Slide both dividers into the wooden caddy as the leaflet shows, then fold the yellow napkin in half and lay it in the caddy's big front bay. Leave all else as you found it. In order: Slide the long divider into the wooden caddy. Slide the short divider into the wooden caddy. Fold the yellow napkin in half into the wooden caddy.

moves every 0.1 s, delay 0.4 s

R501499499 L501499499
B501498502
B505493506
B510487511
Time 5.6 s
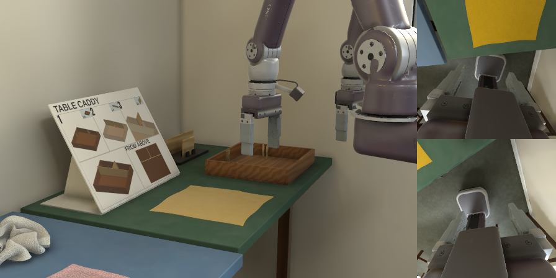C512 R596582632500600500566500575094e612459615 L530578578500600501566500575094e551462549

L500500502 B515480517
B519474523
B524467528
B528462533
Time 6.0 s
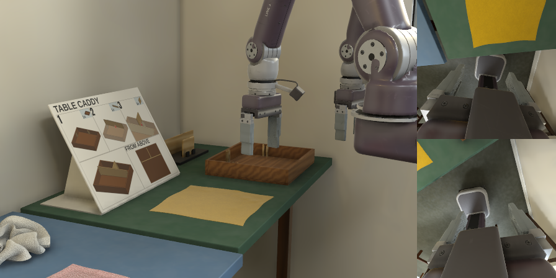C512 R596581633500600500565500576094e612459616 L530578579500600501565499576094e551462550

B532458537
B535454541
B538451543
B540448546
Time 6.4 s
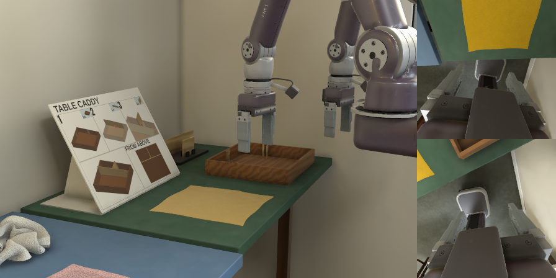C512 R588582649500600500559500581094e605459634 L527578589500600501558499581094e551462562

B542446548
B543445549
B544444550
B543444549
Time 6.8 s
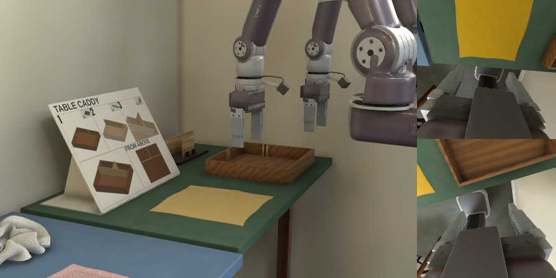C512 R574582670500600500548500588094e593459657 L522578603500600501547500588094e549462579

B543445549
B540448546
B539450545
B536453541
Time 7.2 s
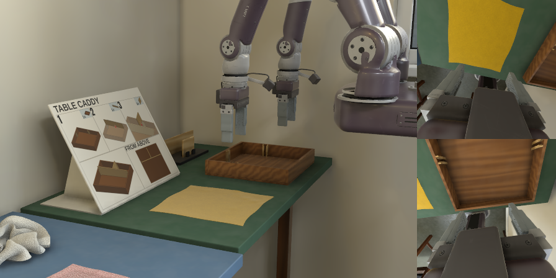C512 R558582690500600500535500593094e581459676 L514578616499600501535500594094e545462593

B533457538
B528462533
B524467529
B520473524
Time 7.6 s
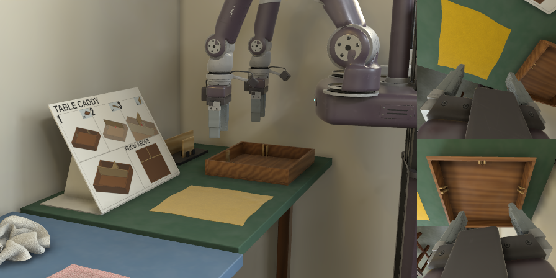C512 R535582709500600500521500598094e557459702 L504578630499600500520500598094e537462614

B516479518
B511485513
B506492507
hold
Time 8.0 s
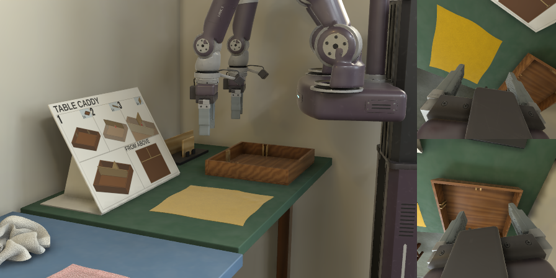C512 R522582719500600500512500599094e546459712 L497578637499600500512500599094e532462623

hold
R501499498
hold
hold
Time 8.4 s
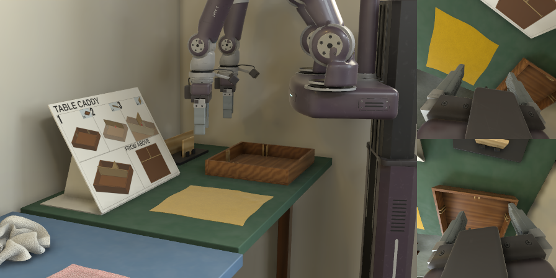C512 R517582722500600500509500600094e539459717 L494578639499600500509500600094e529461627

hold
hold
hold
R497500500500503500500
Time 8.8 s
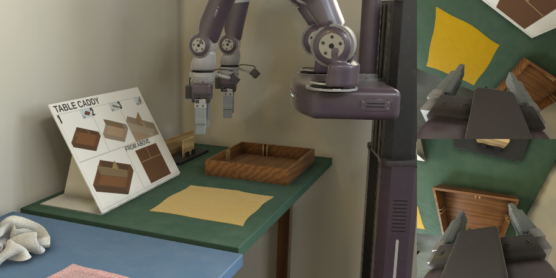C512 R517582721500600500509500600094e539459717 L495578639499600500509500600094e529462627

R490502500500508499483
R481504501500516498500
R475505501499524498468
R472505501499528498500
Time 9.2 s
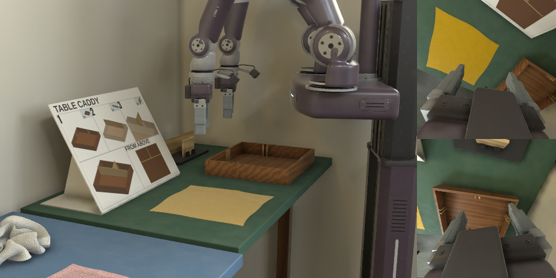C512 R517582721500600500510500600094e539459717 L495578639499600500509500600094e529462627

R471505501499531497488
R472506501498532497500
R472506501498532498500
R472505501498531499500
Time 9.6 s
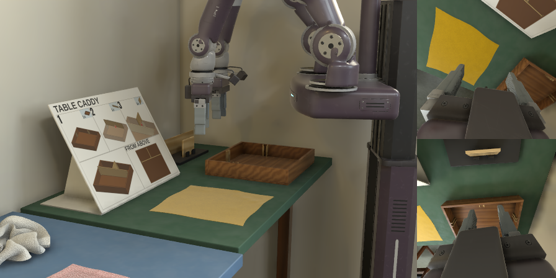C512 R506584722504600498542500591048e533464717 L494578639499600500509500600094e529462627

R472505501498532499500
R472505501497532499500
R471505500497532500500
R471504501497532500500
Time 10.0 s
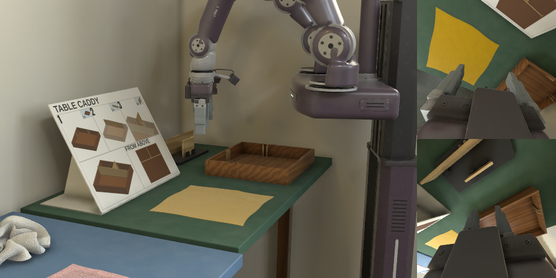C512 R494587723506600494576499565037e527469719 L495578639499600500509500600094e529462627

R471503501497531500500
R471502501497531501500
R471502501497530502500
R471504501497527502500
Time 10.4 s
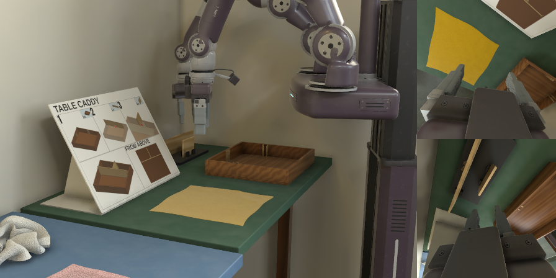C512 R482589723504599487598499522037e522477721 L495578639499600500509500600094e529462627

R472507501497522502500
R479507501499515501500
R487505501500508501500
R495503500500504501500
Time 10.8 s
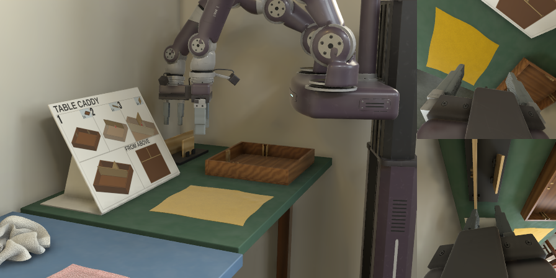C512 R469591724496598482597499477037e518483723 L495578639499600500509500600094e529462627

hold
R501499500500500501500
hold
R501500499
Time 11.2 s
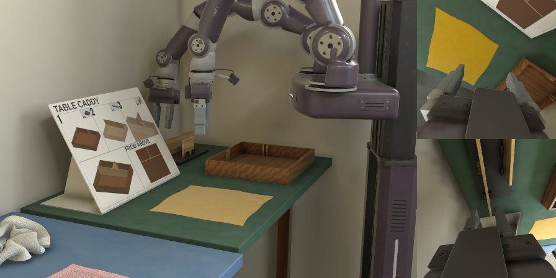C512 R460594724492598481591499458037e515490724 L494578639499600500509500600094e529462627

R502503497
R502507495
R503515493
R503522492
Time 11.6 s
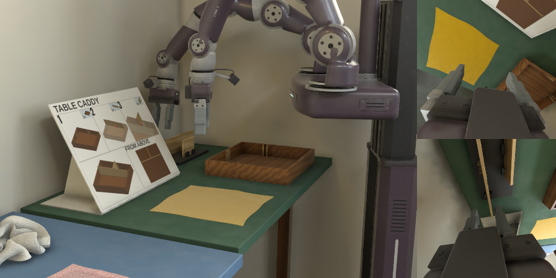C512 R460594724491598481590500457037e515490724 L495578639499600500509500600094e529462627

R502525494500500501500
R501524497
R501518498
R501511499
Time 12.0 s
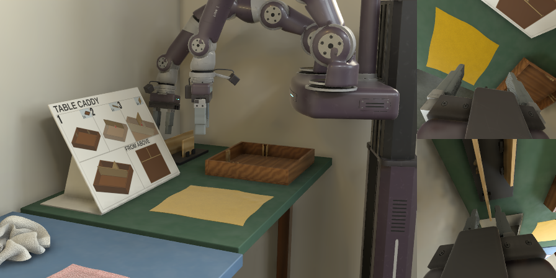C512 R461601722492598481591500458037e513495723 L495578639499600500509500600094e529462627

hold
hold
R501499500
R501499500500501500464
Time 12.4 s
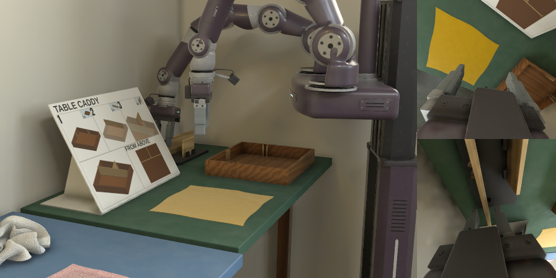C512 R461609721491598481591500458037e512500723 L495578639499600500509500600094e529462627

hold
R501499499
hold
hold
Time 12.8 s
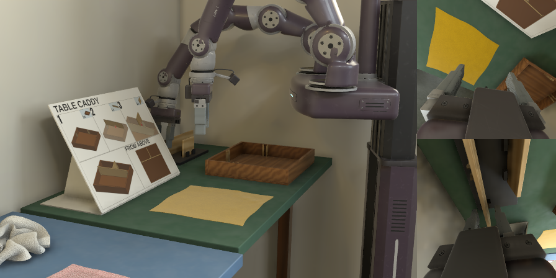C512 R461610721491598481590500457037e511501723 L495578639499600500509500600094e529462627

hold
hold
hold
R501499499
R501498499
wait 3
R501494500
R502488499
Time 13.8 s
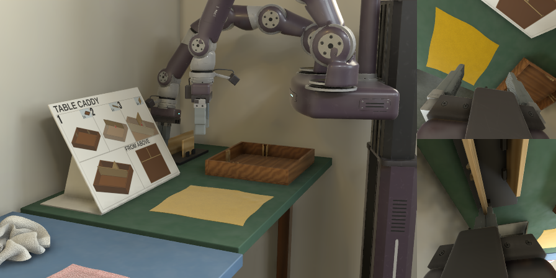C512 R461610721491598481590500457005e511501723 L495578639499600500509500600094e529462627

R504479498
R508471496
R517465491
R526464486501499500500
R534468482501499499500
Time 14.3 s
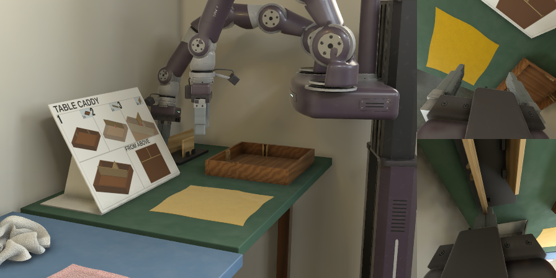C512 R461607721490598481590501457005e512499722 L495578639499600500509500600094e529462627

R540475480
R544484477
R547492476
R549496475501499498500
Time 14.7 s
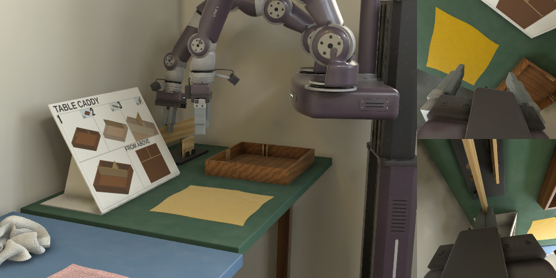C512 R469592716489598482590502457005e520480718 L495578639500600500509500600094e529462627

R550498474
R550499473
R550500474500500499500
R548501474501500499500
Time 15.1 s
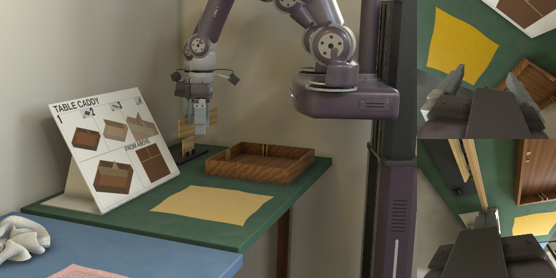C512 R488586707490598483590501457005e528468712 L495578639500600500509500600094e529462627

R546503475
R539508479501499498500
R531513483
R522517488
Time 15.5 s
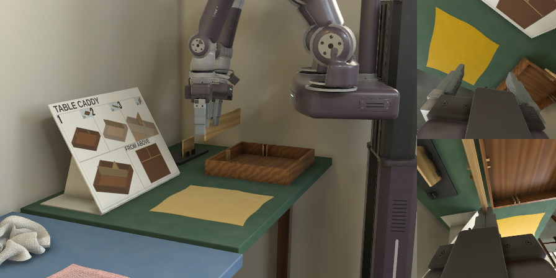C512 R509586695491598484590501457005e539464704 L495578639500600500509500600094e529462627

R514519493
R509515496
R505509497
R503504498
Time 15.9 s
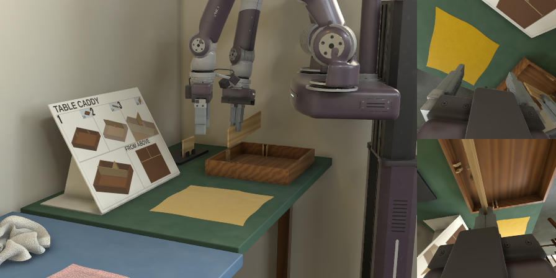C512 R523590687493599485591500458005e546466699 L495578639499600500509500600094e529462627

R502500500
hold
hold
hold
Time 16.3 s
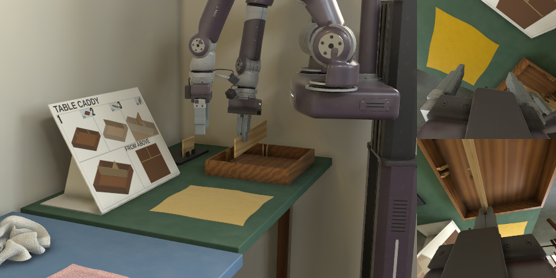C512 R527597685493599485591500458005e548473698 L495578639499600500509500600094e529462627

R501501500
R501503501
R501503501
R501503501
R501503500
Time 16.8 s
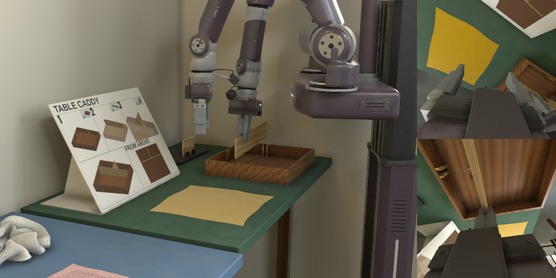C512 R527597685493599485591500458005e549473698 L495578639499600500509500600094e529462627

R501504500
R501504500
R500504499
R500503498
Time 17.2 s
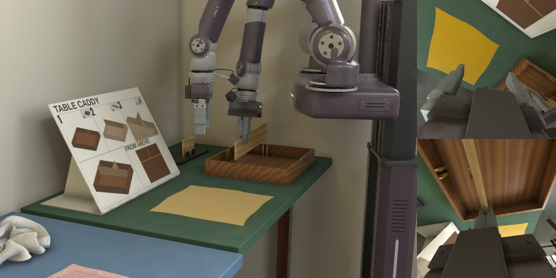C512 R527599685493599485591500458005e549475698 L495578639499600500509500600094e529462627

R500503498
R500503499
R501504500499500500500
R501504500
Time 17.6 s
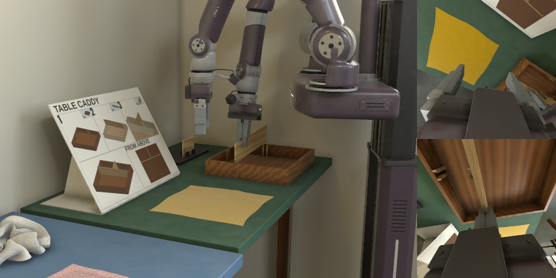C512 R527601685493599485591500458005e548477698 L495578639499600500509500600094e529462627

R501504500499500501500
R502504500
R502504501499500501500
R501504501
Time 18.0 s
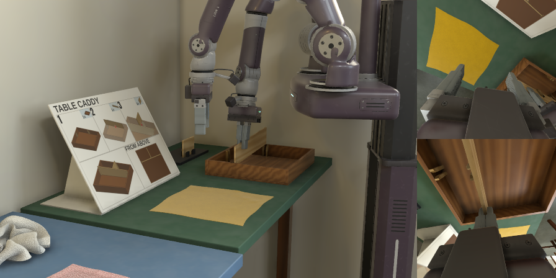C512 R527602685493599484591499458005e548479698 L495578639499600500509500600094e529462627

R501505501499500500500
R501505501
R502504501499500501500e499505502
R502504500
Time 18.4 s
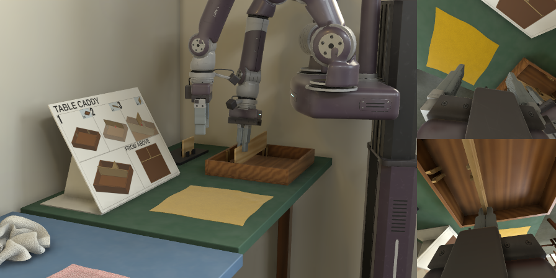C512 R527605685492598483591500458005e550481699 L495578639499600500509500600094e529462627

R501505500
R501505500
R501504500
R501504500
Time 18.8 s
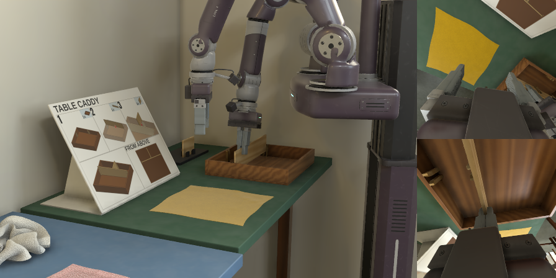C512 R527607685492598481591500458005e550484700 L495578639499600500509500600094e529462627

R501505500
R501505500e495505499
R501504500
R501504500
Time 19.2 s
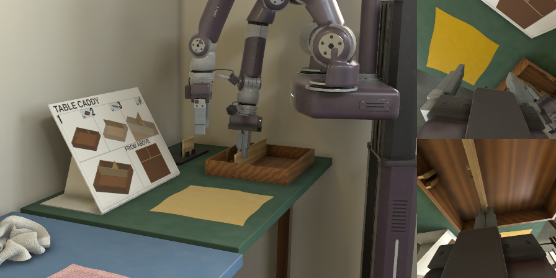C512 R527609685491598481591500458005e549486700 L495578639499600500509500600094e529462627

R500499500
hold
R501500500 L501498500
hold
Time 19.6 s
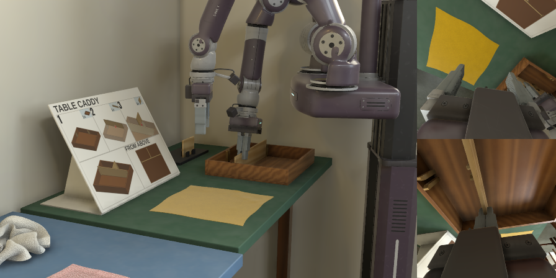C512 R527611685491598481591500458005e548487700 L495578639499600500509500600094e529461628

hold
hold
R501500500500500500531
hold
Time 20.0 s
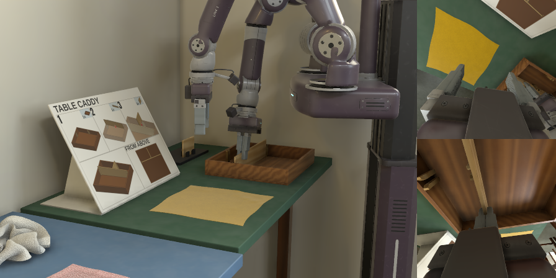C512 R527611685491598481591500458005e548487700 L495578639499600500509500600094e529461627

hold
hold
R501497500
R501492499
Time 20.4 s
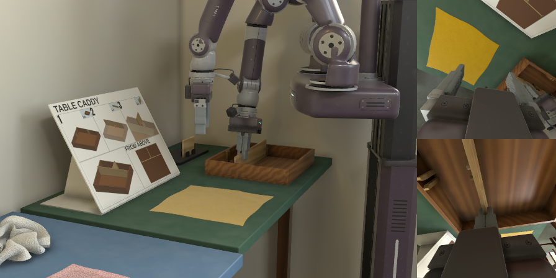C512 R527611685491598481591500458005e548487700 L495578639499600500509500600094e529461627

R501485499
R501475500
R499469502
R494469507
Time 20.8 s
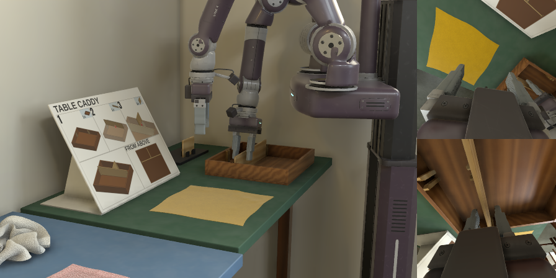C512 R527611685491598481591500458036e548487700 L495578639499600500509500600094e529461627

R486474514
R476484525500501499500
R468493534
R463498539
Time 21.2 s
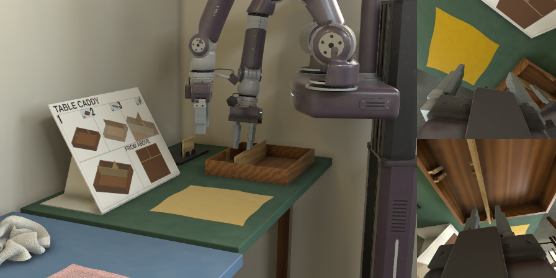C512 R527601686491598481591500458036e549478700 L495578639499600500509500600094e529461627

R461499542
R460500543
R460500543501501500500
R461501541
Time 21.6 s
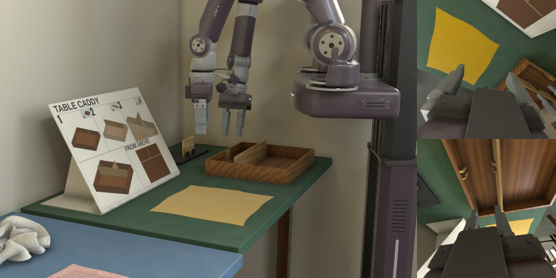C512 R515593698492598481591499458036e536470710 L495578639499600501509500600094e529461627

R462501540501501501500
R466502537
R473503531
R482502520
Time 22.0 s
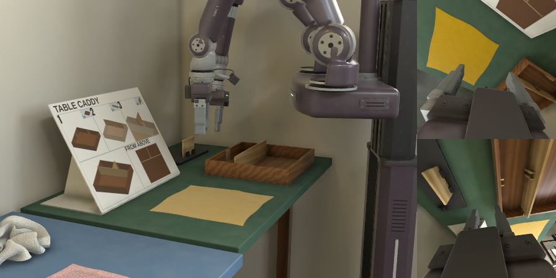C512 R500593714492598480590499457036e528472720 L495578639499600500509500600094e529461627

R489501511
R496500504
hold
hold
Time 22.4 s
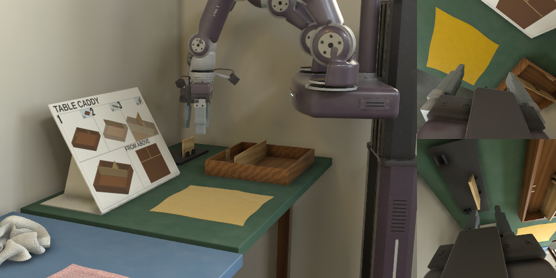C512 R484594730492598481590499457036e523479730 L495578639499600500509500600094e529461627

R501503501
R500509502
R500516502
R501521502500501501500
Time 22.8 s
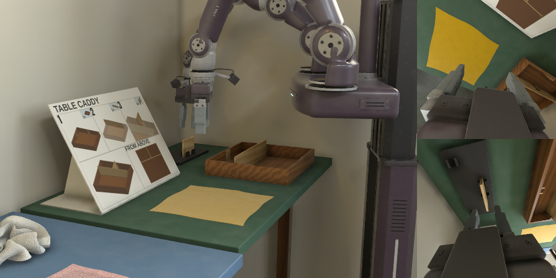C512 R482595732491598481590500457036e522480731 L495578639499600500509500600094e529461627

R502523501
R501522500
R501517500
R501510500
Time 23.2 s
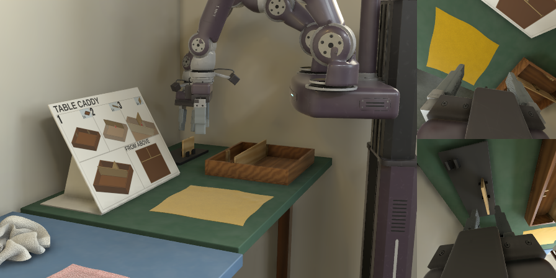C512 R482599733491598481590500457036e521483732 L495578639499600500509500600094e529461627

R501504499
R501500499
hold
R501499500501500500464
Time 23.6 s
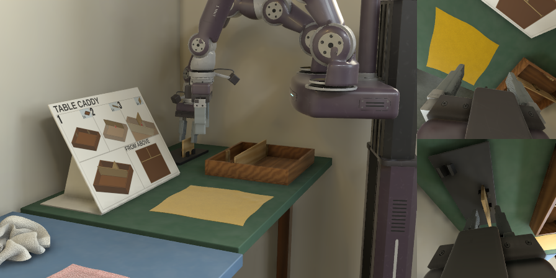C512 R482609734491598481590500456036e518492733 L495578639499600500509500600094e529461627

hold
R501499499
hold
hold
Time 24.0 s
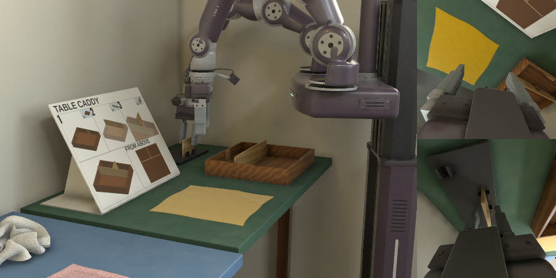C512 R482610734491598481590500456036e518492733 L495578639499600500509500600094e529461627

hold
R501494499
R501489499
R504480498500498500500
R508473495500496500500
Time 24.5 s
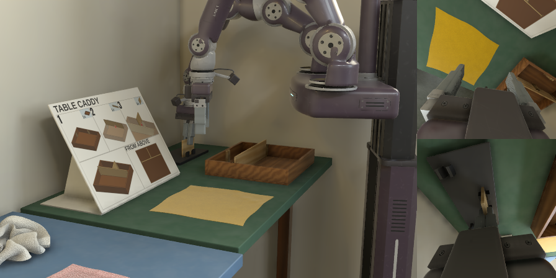C512 R482610734491598482590500456005e518492733 L495578639499600500509500600094e529461627

R518471490499492500500
R527472485499486499500
R534477482500480499500
R538484480500475499500
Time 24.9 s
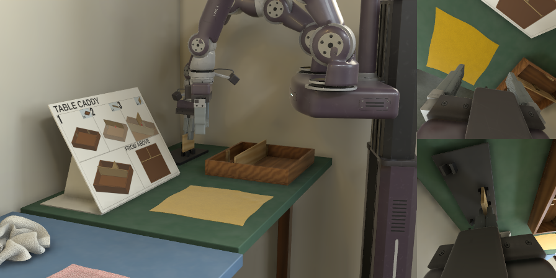C512 R483604733491598482591501458005e519488732 L495578639499600500509500600094e529461627

R539490479499471499500
R537495480499469499500
R535498481499468499500
R532499482500468499500
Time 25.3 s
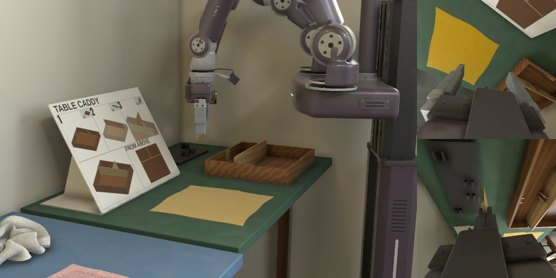C512 R497593726496598480599501485005e527473728 L495578639499600500509500600094e529461627

R529499484500468500500
R527499485500468500500
R523500487500468499500
R519500488500469499500
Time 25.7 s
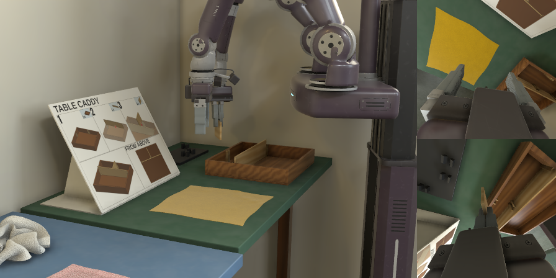C512 R510591719505598480597500526005e530470724 L495578639499600500509500600094e529461627

R516501490499471499500
R514503491500474500500
R510504493500480500500
R506503495500487500500
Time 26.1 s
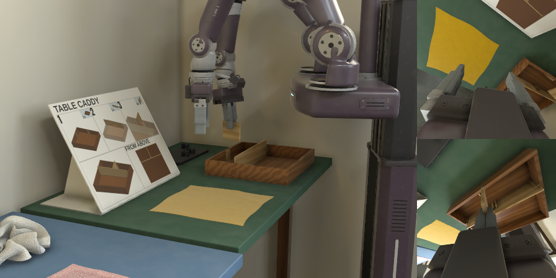C512 R521592712515598486569500573005e531468717 L495578639499600500509500600094e529461627

R503501498
R502500500500499500500
hold
R501499499500500500500
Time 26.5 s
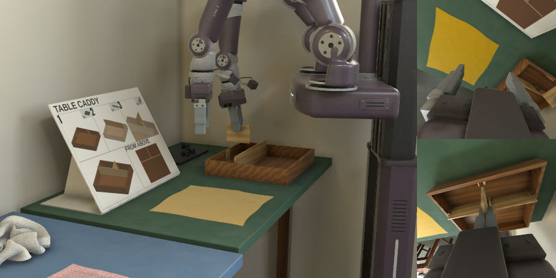C512 R525593709519598491545500589005e530469714 L495578639499600500509500600094e529461627

R501499499
R500501500
R500502500
R500503500501500501500
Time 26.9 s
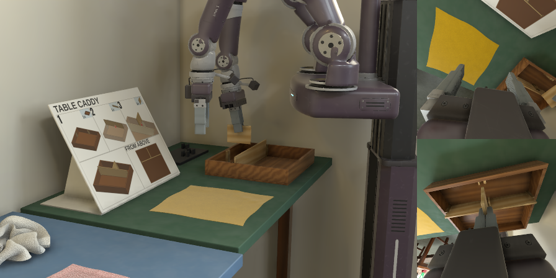C512 R526593709519598491542500591005e529469713 L495578639499600500509500600094e529461627

R500503500
R500503499
R501504499
R501504500
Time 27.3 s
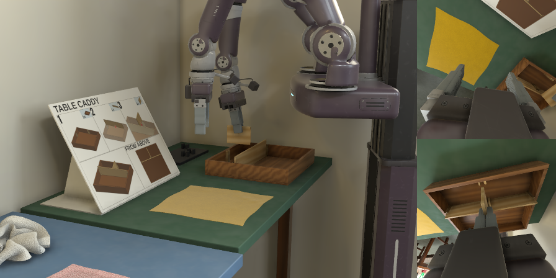C512 R526594709519598491542500591005e529470713 L495578639499600500509500600094e529461627

R502504500
R503505499
R503505499
R502504499
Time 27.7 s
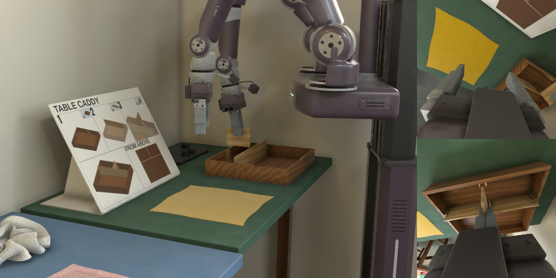C512 R525596709519598492542499591005e528472713 L495578639499600500509500600094e529461627

R501504499
R501505500
R501505500
R501504500
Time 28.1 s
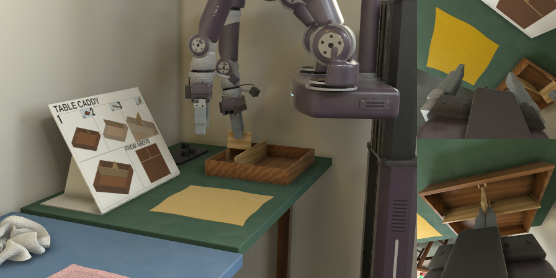C512 R526599709519598492542499591005e527473713 L495578639499600500509500600094e529461627

R500504500
R500505500
R501505500
R501505500
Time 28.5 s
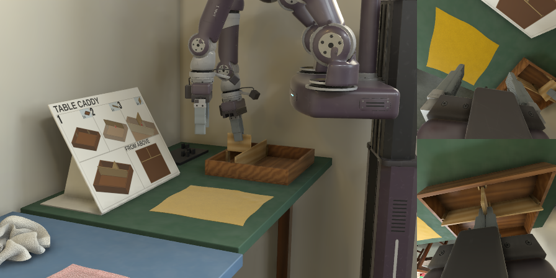C512 R526601709519598492542499591005e526476713 L495578639499600500509500600094e529461627

R501505500
R501504499
R501504499
R501505500
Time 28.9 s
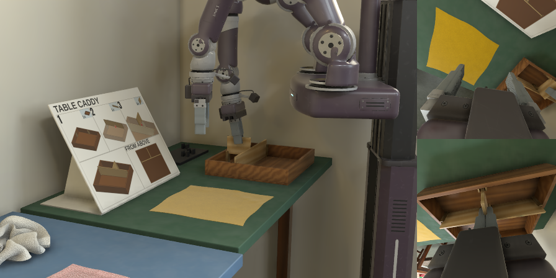C512 R526603709519598492542499591005e524478713 L495578639499600500509500600094e529461627

R501505500
R501505500
R501505500
R501505500
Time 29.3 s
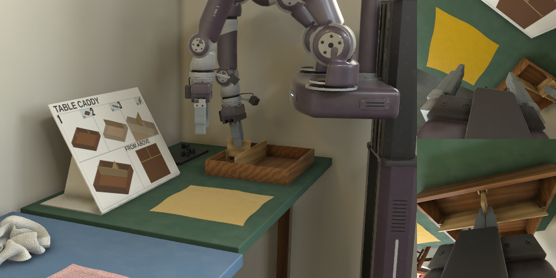C512 R526606709519598492542499591005e523481713 L495578639499600500509500600094e529461627

R501504499
R501504499
R501505500
R501505500
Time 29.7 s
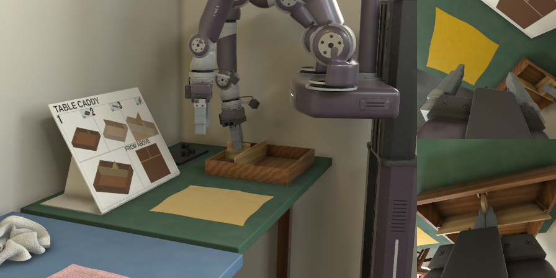C512 R526608709519598492542500591005e522483713 L495578639499600500509500600094e529461627

R501504500
hold
R501502500
hold
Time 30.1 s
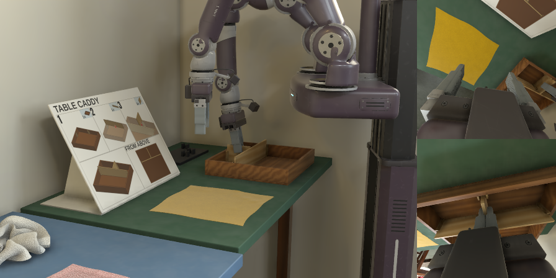C512 R526611709519598492542499591005e521485713 L495578639499600500509500600094e529461627

R500500500
hold
hold
hold
hold
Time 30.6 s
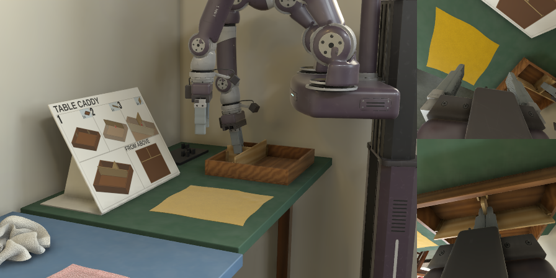C512 R526611709518598492542499591005e521486713 L495578639499600500509500600094e529461627

hold
R501500500500500500531
hold
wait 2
R501496499
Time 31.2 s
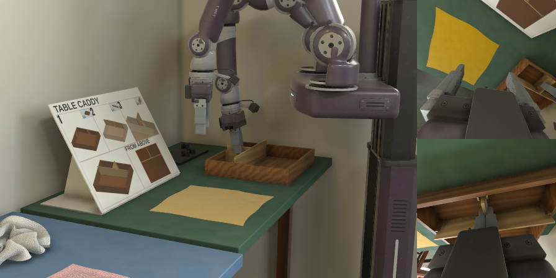C512 R526611709519598492542499591005e521486713 L495578639499600500509500600094e529461627

R501489499
R501480500
R501469500
R501464500
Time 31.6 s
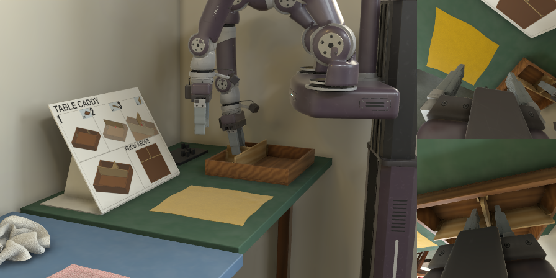C512 R526611709519598492542499591036e521486713 L495578639499600500509500600094e529461627

R502470499
R501479499
R500490500
R501497500
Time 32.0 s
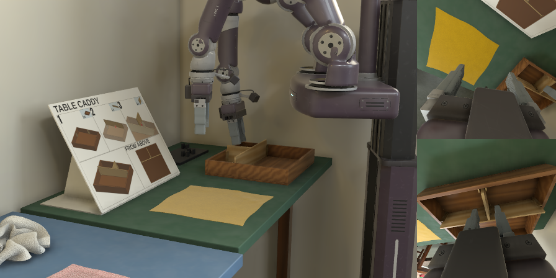C512 R526601709518598492542500591036e525478713 L495578639499600500509500600094e529461627

hold
hold
B499501499
B494507492
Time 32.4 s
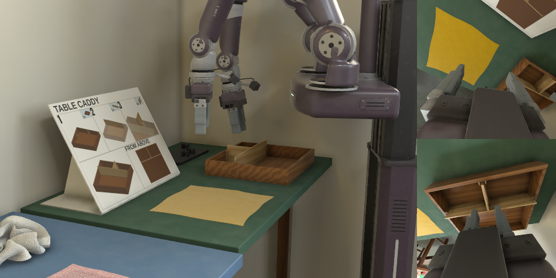C512 R526593709518598492542499591036e530469712 L495578639499600500509500600094e529461627

B485517480
B476528467
B469536458
B464542452
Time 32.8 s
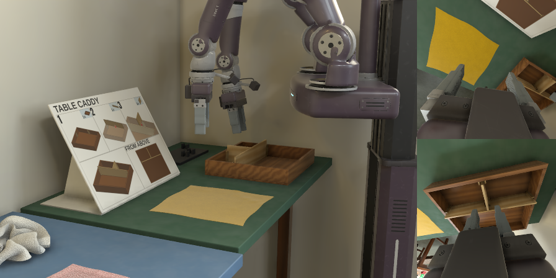C512 R527594709519598492543500590036e531469712 L495578639500600500510500600094e530461627

B461546448
B461546446
B463543449
B467539455
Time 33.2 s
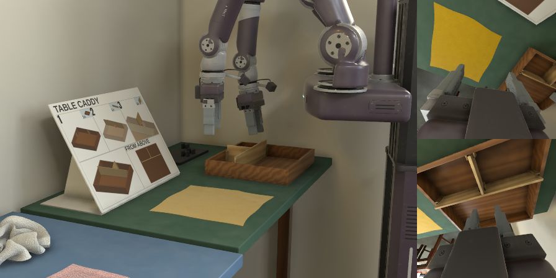C512 R542593702518598490552499586036e543469706 L503578636499600500520500598094e535461621

B473532464
B481522474
B490511486
hold
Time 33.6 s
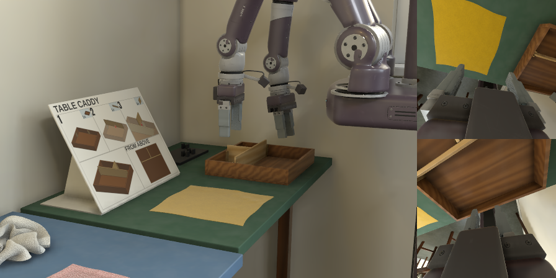C512 R564593688516598487565499576036e566469693 L515578629500600501535500594094e544461610

hold
hold
hold
hold
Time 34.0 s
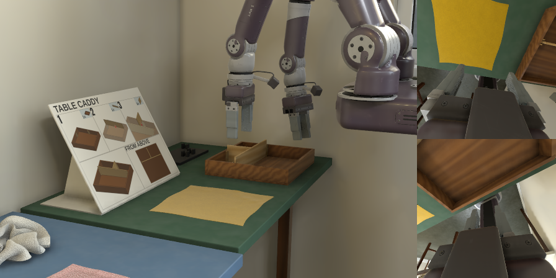C512 R572593681515598487569499572036e577469684 L520578625499600501541499591094e548461604

R497499494501495501500 L500501494500504500500
R490500491501490501500 L496504492500509500491
R482501485501482501500 L491507487500515500500
R475502478501474502503 L488510482500521500492
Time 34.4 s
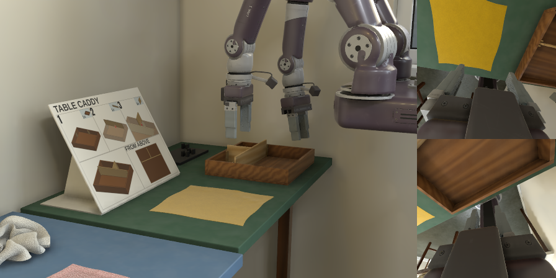C512 R572594682515598486569499572036e576469684 L519578626500600501541500591094e548461604

R471502473501470503500 L487512478500525500500
R469502471501468504500 L487512476500526500492
R469502472501467504500 L487512476500526500500
R468502472500467504500 L486512477500527501492
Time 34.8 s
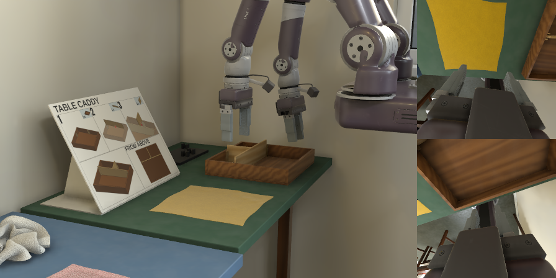C512 R564594676516598492548499588039e572470676 L516582621500600500560500580078e544464602

R468503472499467504500 L486512477500527501500
R468503472498467504503 L487512477500527500493
R467502471498467504500 L487513477500527500500
R467502471498468504500 L486512477500527501493
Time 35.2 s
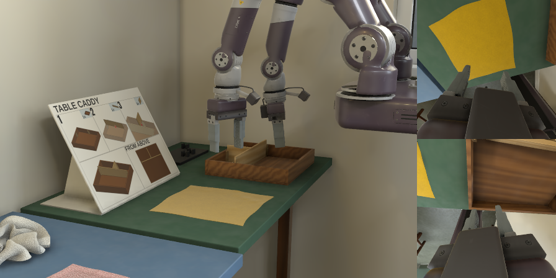C512 R550595664513599501501499600039e567473662 L509587610500600501586500550062e538468597

R468503471498468504500 L486512477500527501500
R469504471497468504500 L487513477499526501497
R470508472497471503500 L487516478499524501500
R471513474497475502503 L488518480500521500500
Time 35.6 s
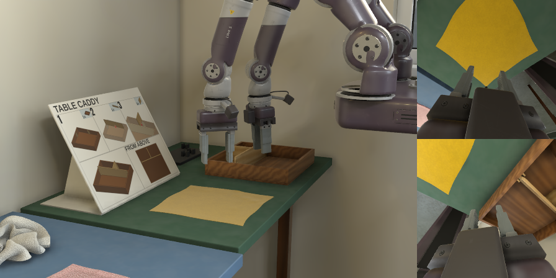C512 R537597653507600504459499591042e564476655 L504593602501600501598499517048e533472593

R474518476498478502500 L489519481500518500500
R476519479498481502500 L490518483500515501500
R483515484498487501500 L493514488500511501500
R490509491499492501500 L496509493499507501500
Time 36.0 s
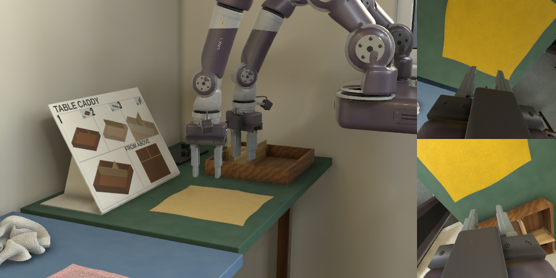C512 R524600640502600503423500564042e560483647 L497599592500600501598500480045e526478587

R496504496 L499503497
hold
hold
hold
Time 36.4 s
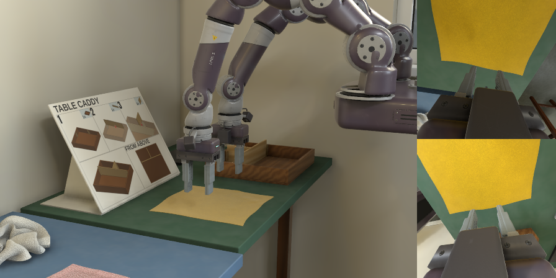C512 R514607632501600501410500543045e556494642 L493607585501600501592500460045e521485582

hold
hold
R501499502
R501499503 L502498501
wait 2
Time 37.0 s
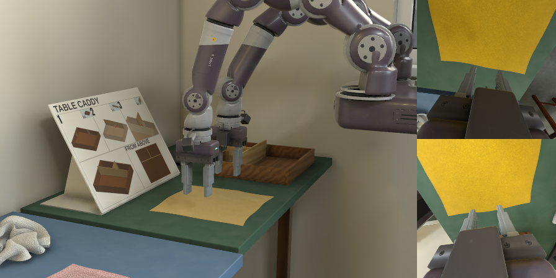C512 R513608631500600501409500541045e555496642 L492607584500600500591500459045e521486581

hold
R502504501 L501504502
R503511502 L501511503500501500500
R504519503500501500500 L500519505
R505523503 L499523506500501500500
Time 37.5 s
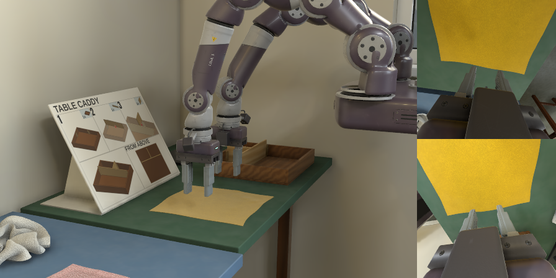C512 R513608632500600501409500541045e555496642 L493607585500600500591500459045e521486581

R504521502 L500521505
R503516501 L501515503
R502510501 L501510501501501501500
R502507501 L502507500
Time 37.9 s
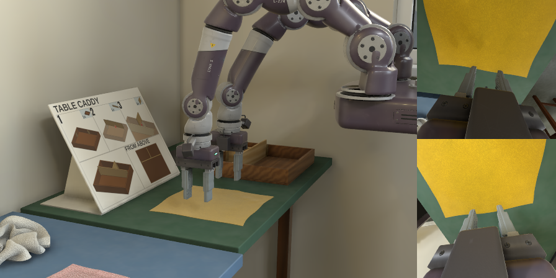C512 R514613632500600501409500542045e554499642 L492612586500600500591500458045e519491582

R501504501 L501504500500500500500
R501502500500501500500 L501502501
R501501500500501500497
R501501500500500500496
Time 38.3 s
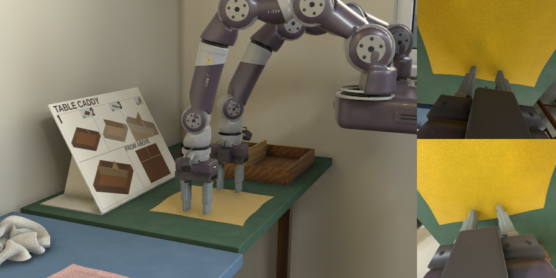C512 R515620633500600501409500542045e553505642 L492620587500600500590500457045e517498583

hold
hold
hold
hold
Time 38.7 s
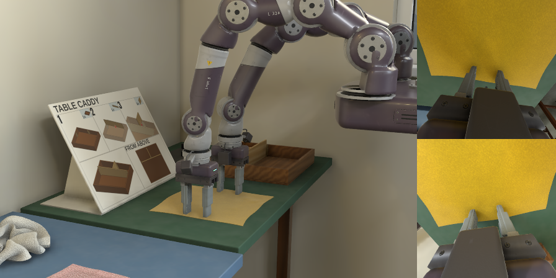C512 R515621633500600501409500543042e553507642 L492621587500600500590500457044e517499583

R501502501 L501501500
R501503501499500500494 L501502501500500500494
L502503502
R502504502500500500494 L503503502500500499494
hold
R502504502500500500494 L503503501500500499494
hold
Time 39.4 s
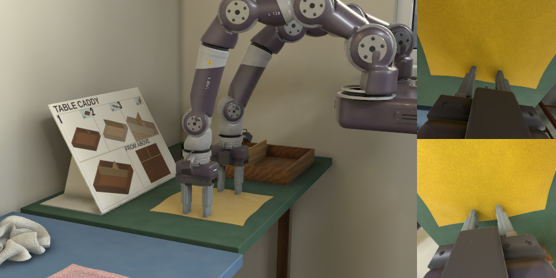C512 R515621633500600500409500542038e553507642 L492621587499600500590501457039e517499584

R502504502500500500494 L503503501500500499494
hold
R502504502500500500494 L504502501500500499494
hold
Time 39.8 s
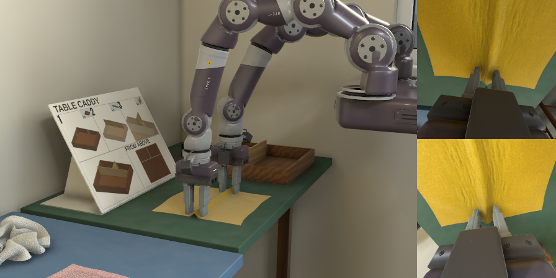C512 R515621633500600500409500542029e553507642 L492621587499600500590501457029e517499584

R502504502500501500494 L503503500500500499494
hold
R503504501500500500495 L503502500500500499495
hold
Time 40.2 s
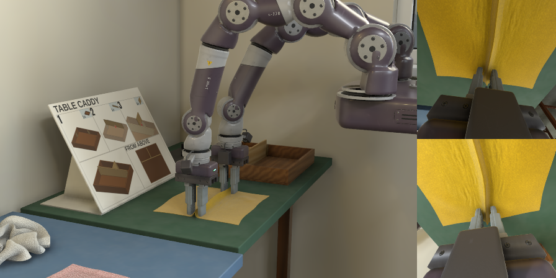C512 R515621633500600500409500542020e553507642 L492621588499600500591501458019e517499584

R502503501500500500497 L503502500500500499497
R502500501 L503500500
R502497501500500500497 L503497500500500500497
hold
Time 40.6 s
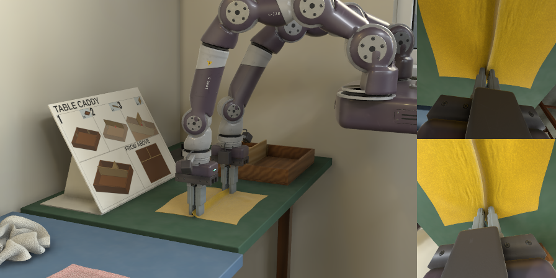C512 R515621633500600500410500543011e553507642 L492621588499600500590501457009e517499584

L502497501
L501498501500500500504
R501498501
L501499500
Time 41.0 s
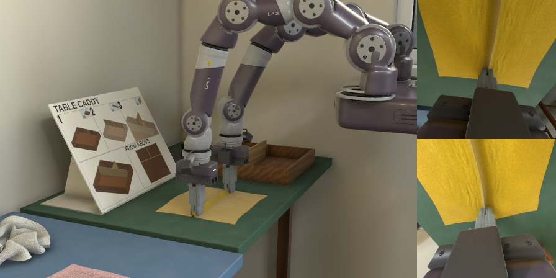C512 R515621633500600500409500542002e553506642 L492621588500600500590500457002e517499584

hold
hold
R501494500 L501493500500500500490
R501486500 L501486500
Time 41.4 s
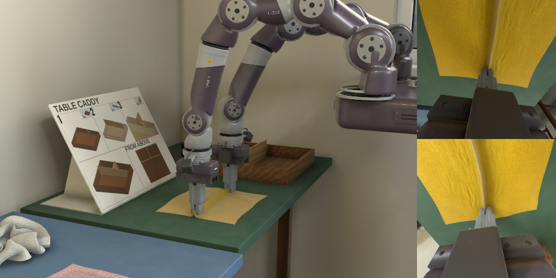C512 R515621633500600500409500542002e553506642 L492621588500600500590500457002e517498584

R501474500 L502474500
R501465500 L503465501
R500459501 L502459501
R501457502 L503457502
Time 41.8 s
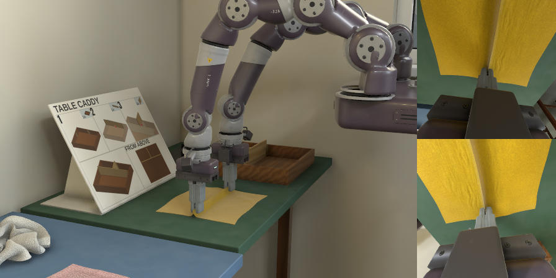C512 R515619633500600500409500542002e553505642 L492619587500600500590500457002e517497584

R503456507 L505456507
R507458514 L508457514
R512459524 L512459524
R516459532 L516459532
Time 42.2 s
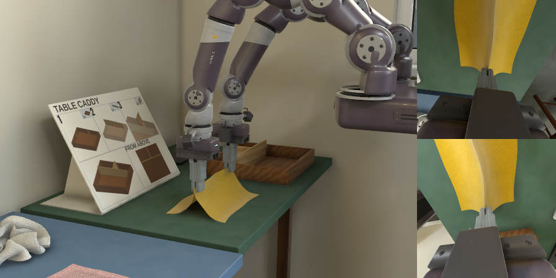C512 R515604633499600500409499542002e556493643 L493604588499600500590501457002e522485583

R519462537 L519462537
R521467539 L520467540
R522477543501500499500 L521477543
R523486547 L523485547
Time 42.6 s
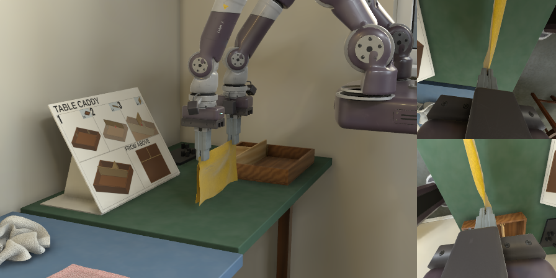C512 R518586641499600500409499542002e562478648 L496586595499600500591501457002e531471586

R524494550 L524493550
R525498551 L525498551
R526500552 L526500551500500500500
R526500552 L526499551
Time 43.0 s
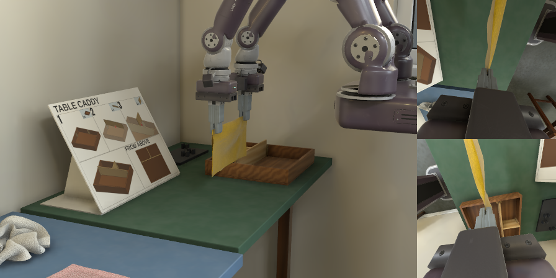C512 R528573661499600500409499543002e574463660 L506573615500600500590500457002e544460596

R526499552 L526499552
R526499551 L525500552
R525500550 L525501550
R524501548501499500500 L524501548
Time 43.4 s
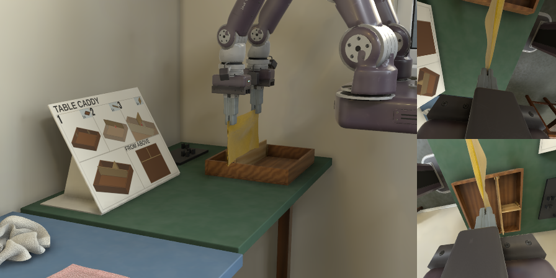C512 R539573683499600500409500543002e580460673 L517572637499600499591500457002e551461608

R522502543 L521501543501499500500
R519502538 L518502537
R516503532501500499500 L516503532
R513503526 L513503526
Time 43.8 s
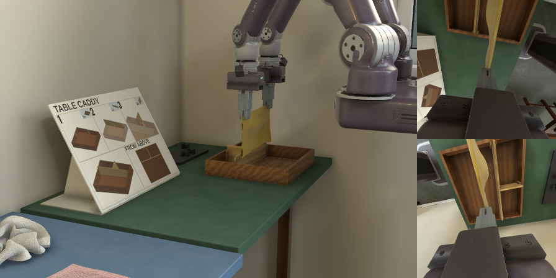C512 R548572702499600500409500542002e584459681 L527572656500600499591500458002e555464617

R510502518 L510503518
R507501511 L507502511
R504500504 L503501504
hold
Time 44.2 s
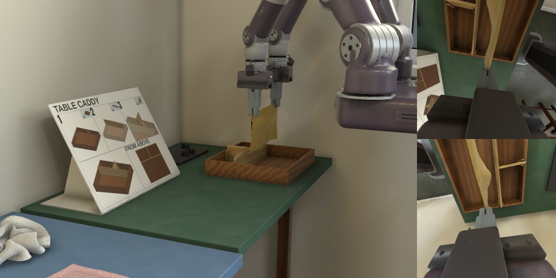C512 R556574719500600499409500542002e589461693 L535574673500600500591500458002e560471627

R500499499501500500500
L501499499
L501499499
hold
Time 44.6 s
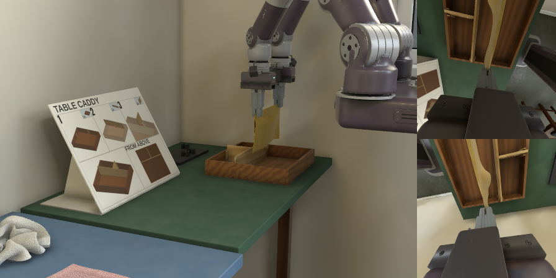C512 R558575722500600500409500542002e589462694 L537574676500600500591500458002e561472629

R501499498 L500499498
R500499497 L500499497
hold
hold
hold
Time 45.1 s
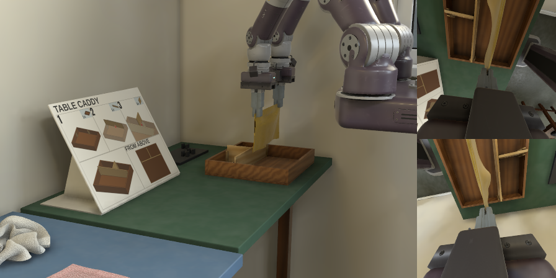C512 R558575722500600500409500542002e589461694 L537574677500600500591500458002e561472629

hold
hold
R498503500 L498504500
R494509502 L494509501
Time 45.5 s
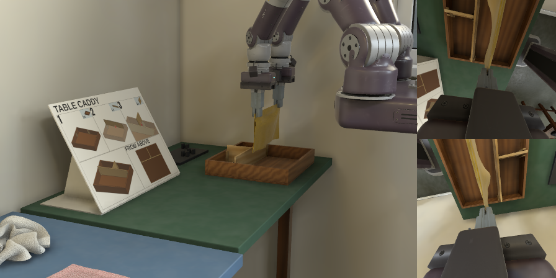C512 R558575722500600501409500542002e589461694 L536574676500600500591500458002e561472629

R488517505 L488517505
R483524508500500500500 L484523507
R484528507 L485528507
R490530504 L490530504
R501530499 L500531499
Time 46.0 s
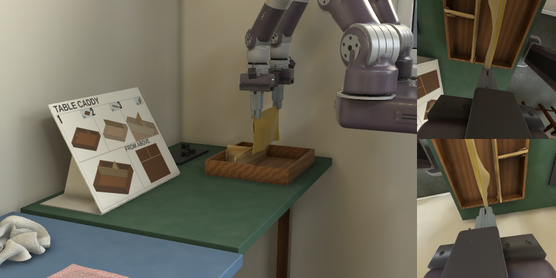C512 R556577722500600500409500542002e588463695 L535576677500600500591500458002e560474630

R511529494500500501500 L511530494
R520528490 L521529489
R527528487 L528528487
R530527486 L530527486
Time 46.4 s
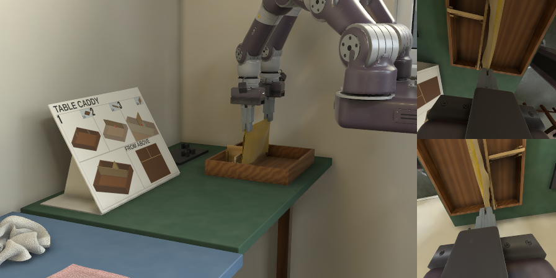C512 R550589726501600500409501542002e580474700 L529588680500600500591499458002e555485635

R529525485 L529526486
R526522487 L526523487
R523519488 L523519488
R519515490 L519515490
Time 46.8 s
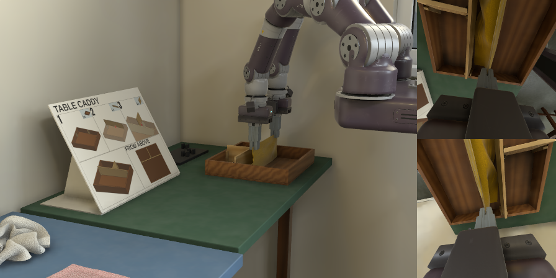C512 R558602722500600499409500542002e579481704 L537602677500600500591500458002e557490637

R516511492 L516512492
R511507494 L511508494
R507504496 L507504496
hold
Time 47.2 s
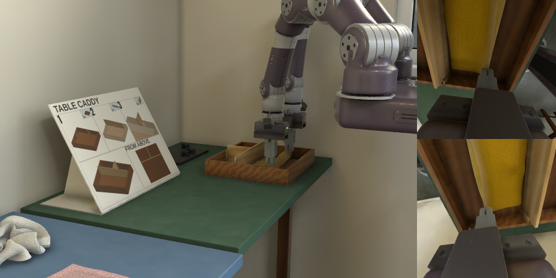C512 R570613717500600500409500542002e581488707 L549613671500600500591500458002e562495640

R501500498 L501500498
hold
hold
hold
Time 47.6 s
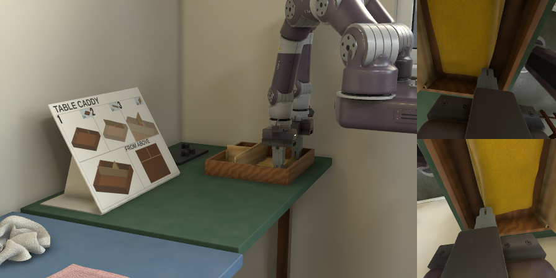C512 R574617715500600500409500542002e581490708 L553616669500600500591500458002e564496641

R501499499500500500516 L500499499500500500516
hold
hold
L501499499
R500498499 L501498499
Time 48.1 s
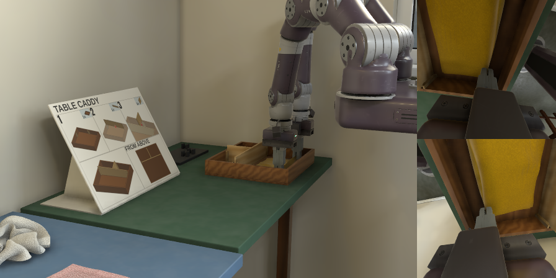C512 R574617715500600500409500542002e581490708 L553616669500600500591500458003e564496641

R501496499 L501496499
R502492498 L502492498
R503485497 L503486498
R503477498500500500503 L503478498501500500503
R503470498 L502470498
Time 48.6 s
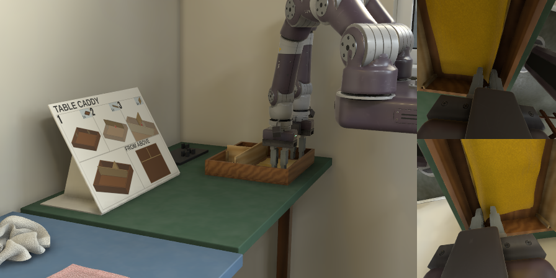C512 R574617715500600500409500542018e582490708 L553616669500600500591500458018e564496641

R502463498500500500514 L501463498500500500516
R501457499 L501457498
R500454499500500500518 L501454499499500500518
R500455499 L500455499
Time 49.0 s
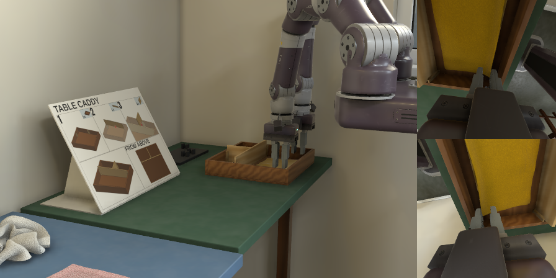C512 R575611714500600500409500542021e583484706 L554610669500600501591500458019e565491639

R500460499500500499507 L500460499499500500507
R500471500 L500471499
R500482500 L500482499
R500492500 L500492500
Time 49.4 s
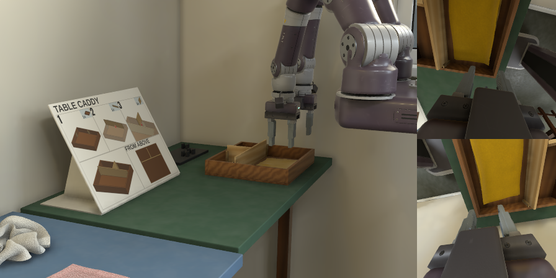C512 R575591714499600500409499542053e592465697 L554590668500600501591500458053e568473631

hold
hold
hold
hold
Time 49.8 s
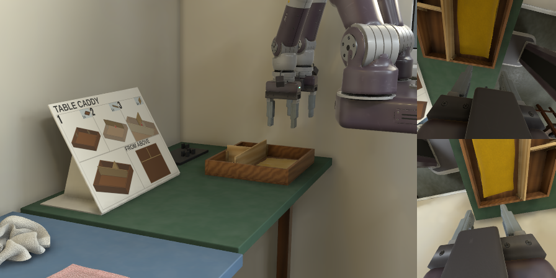C512 R575580714500600500409500542060e596460693 L554580668500600500591500458060e569468628

hold
hold
hold
hold
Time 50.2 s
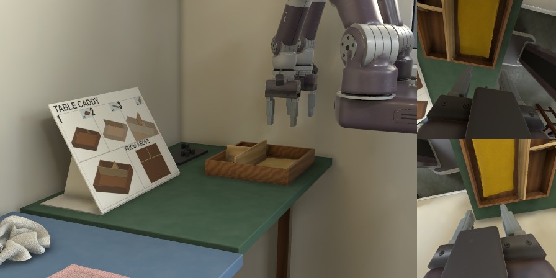C512 R575580714500600500409500542060e596459693 L554580669500600500591500458060e569468628

hold
hold
hold
hold
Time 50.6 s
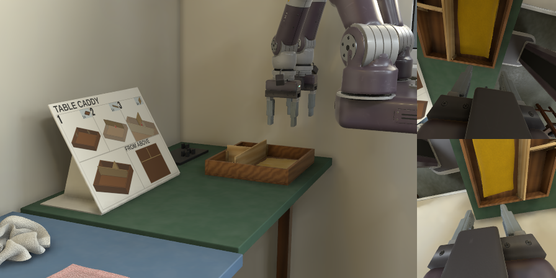C512 R575580714500600500409500542060e596459693 L554580669500600500591500458060e569468628

hold
hold
hold
hold
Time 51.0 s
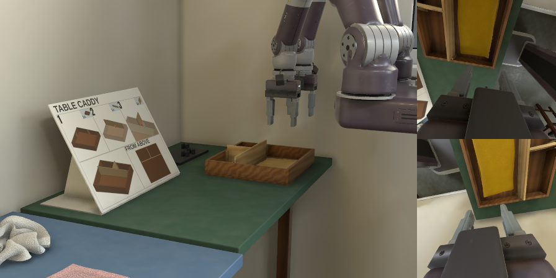C512 R575580714500600500409500542060e596459693 L554580669500600500591500458060e569468628

done
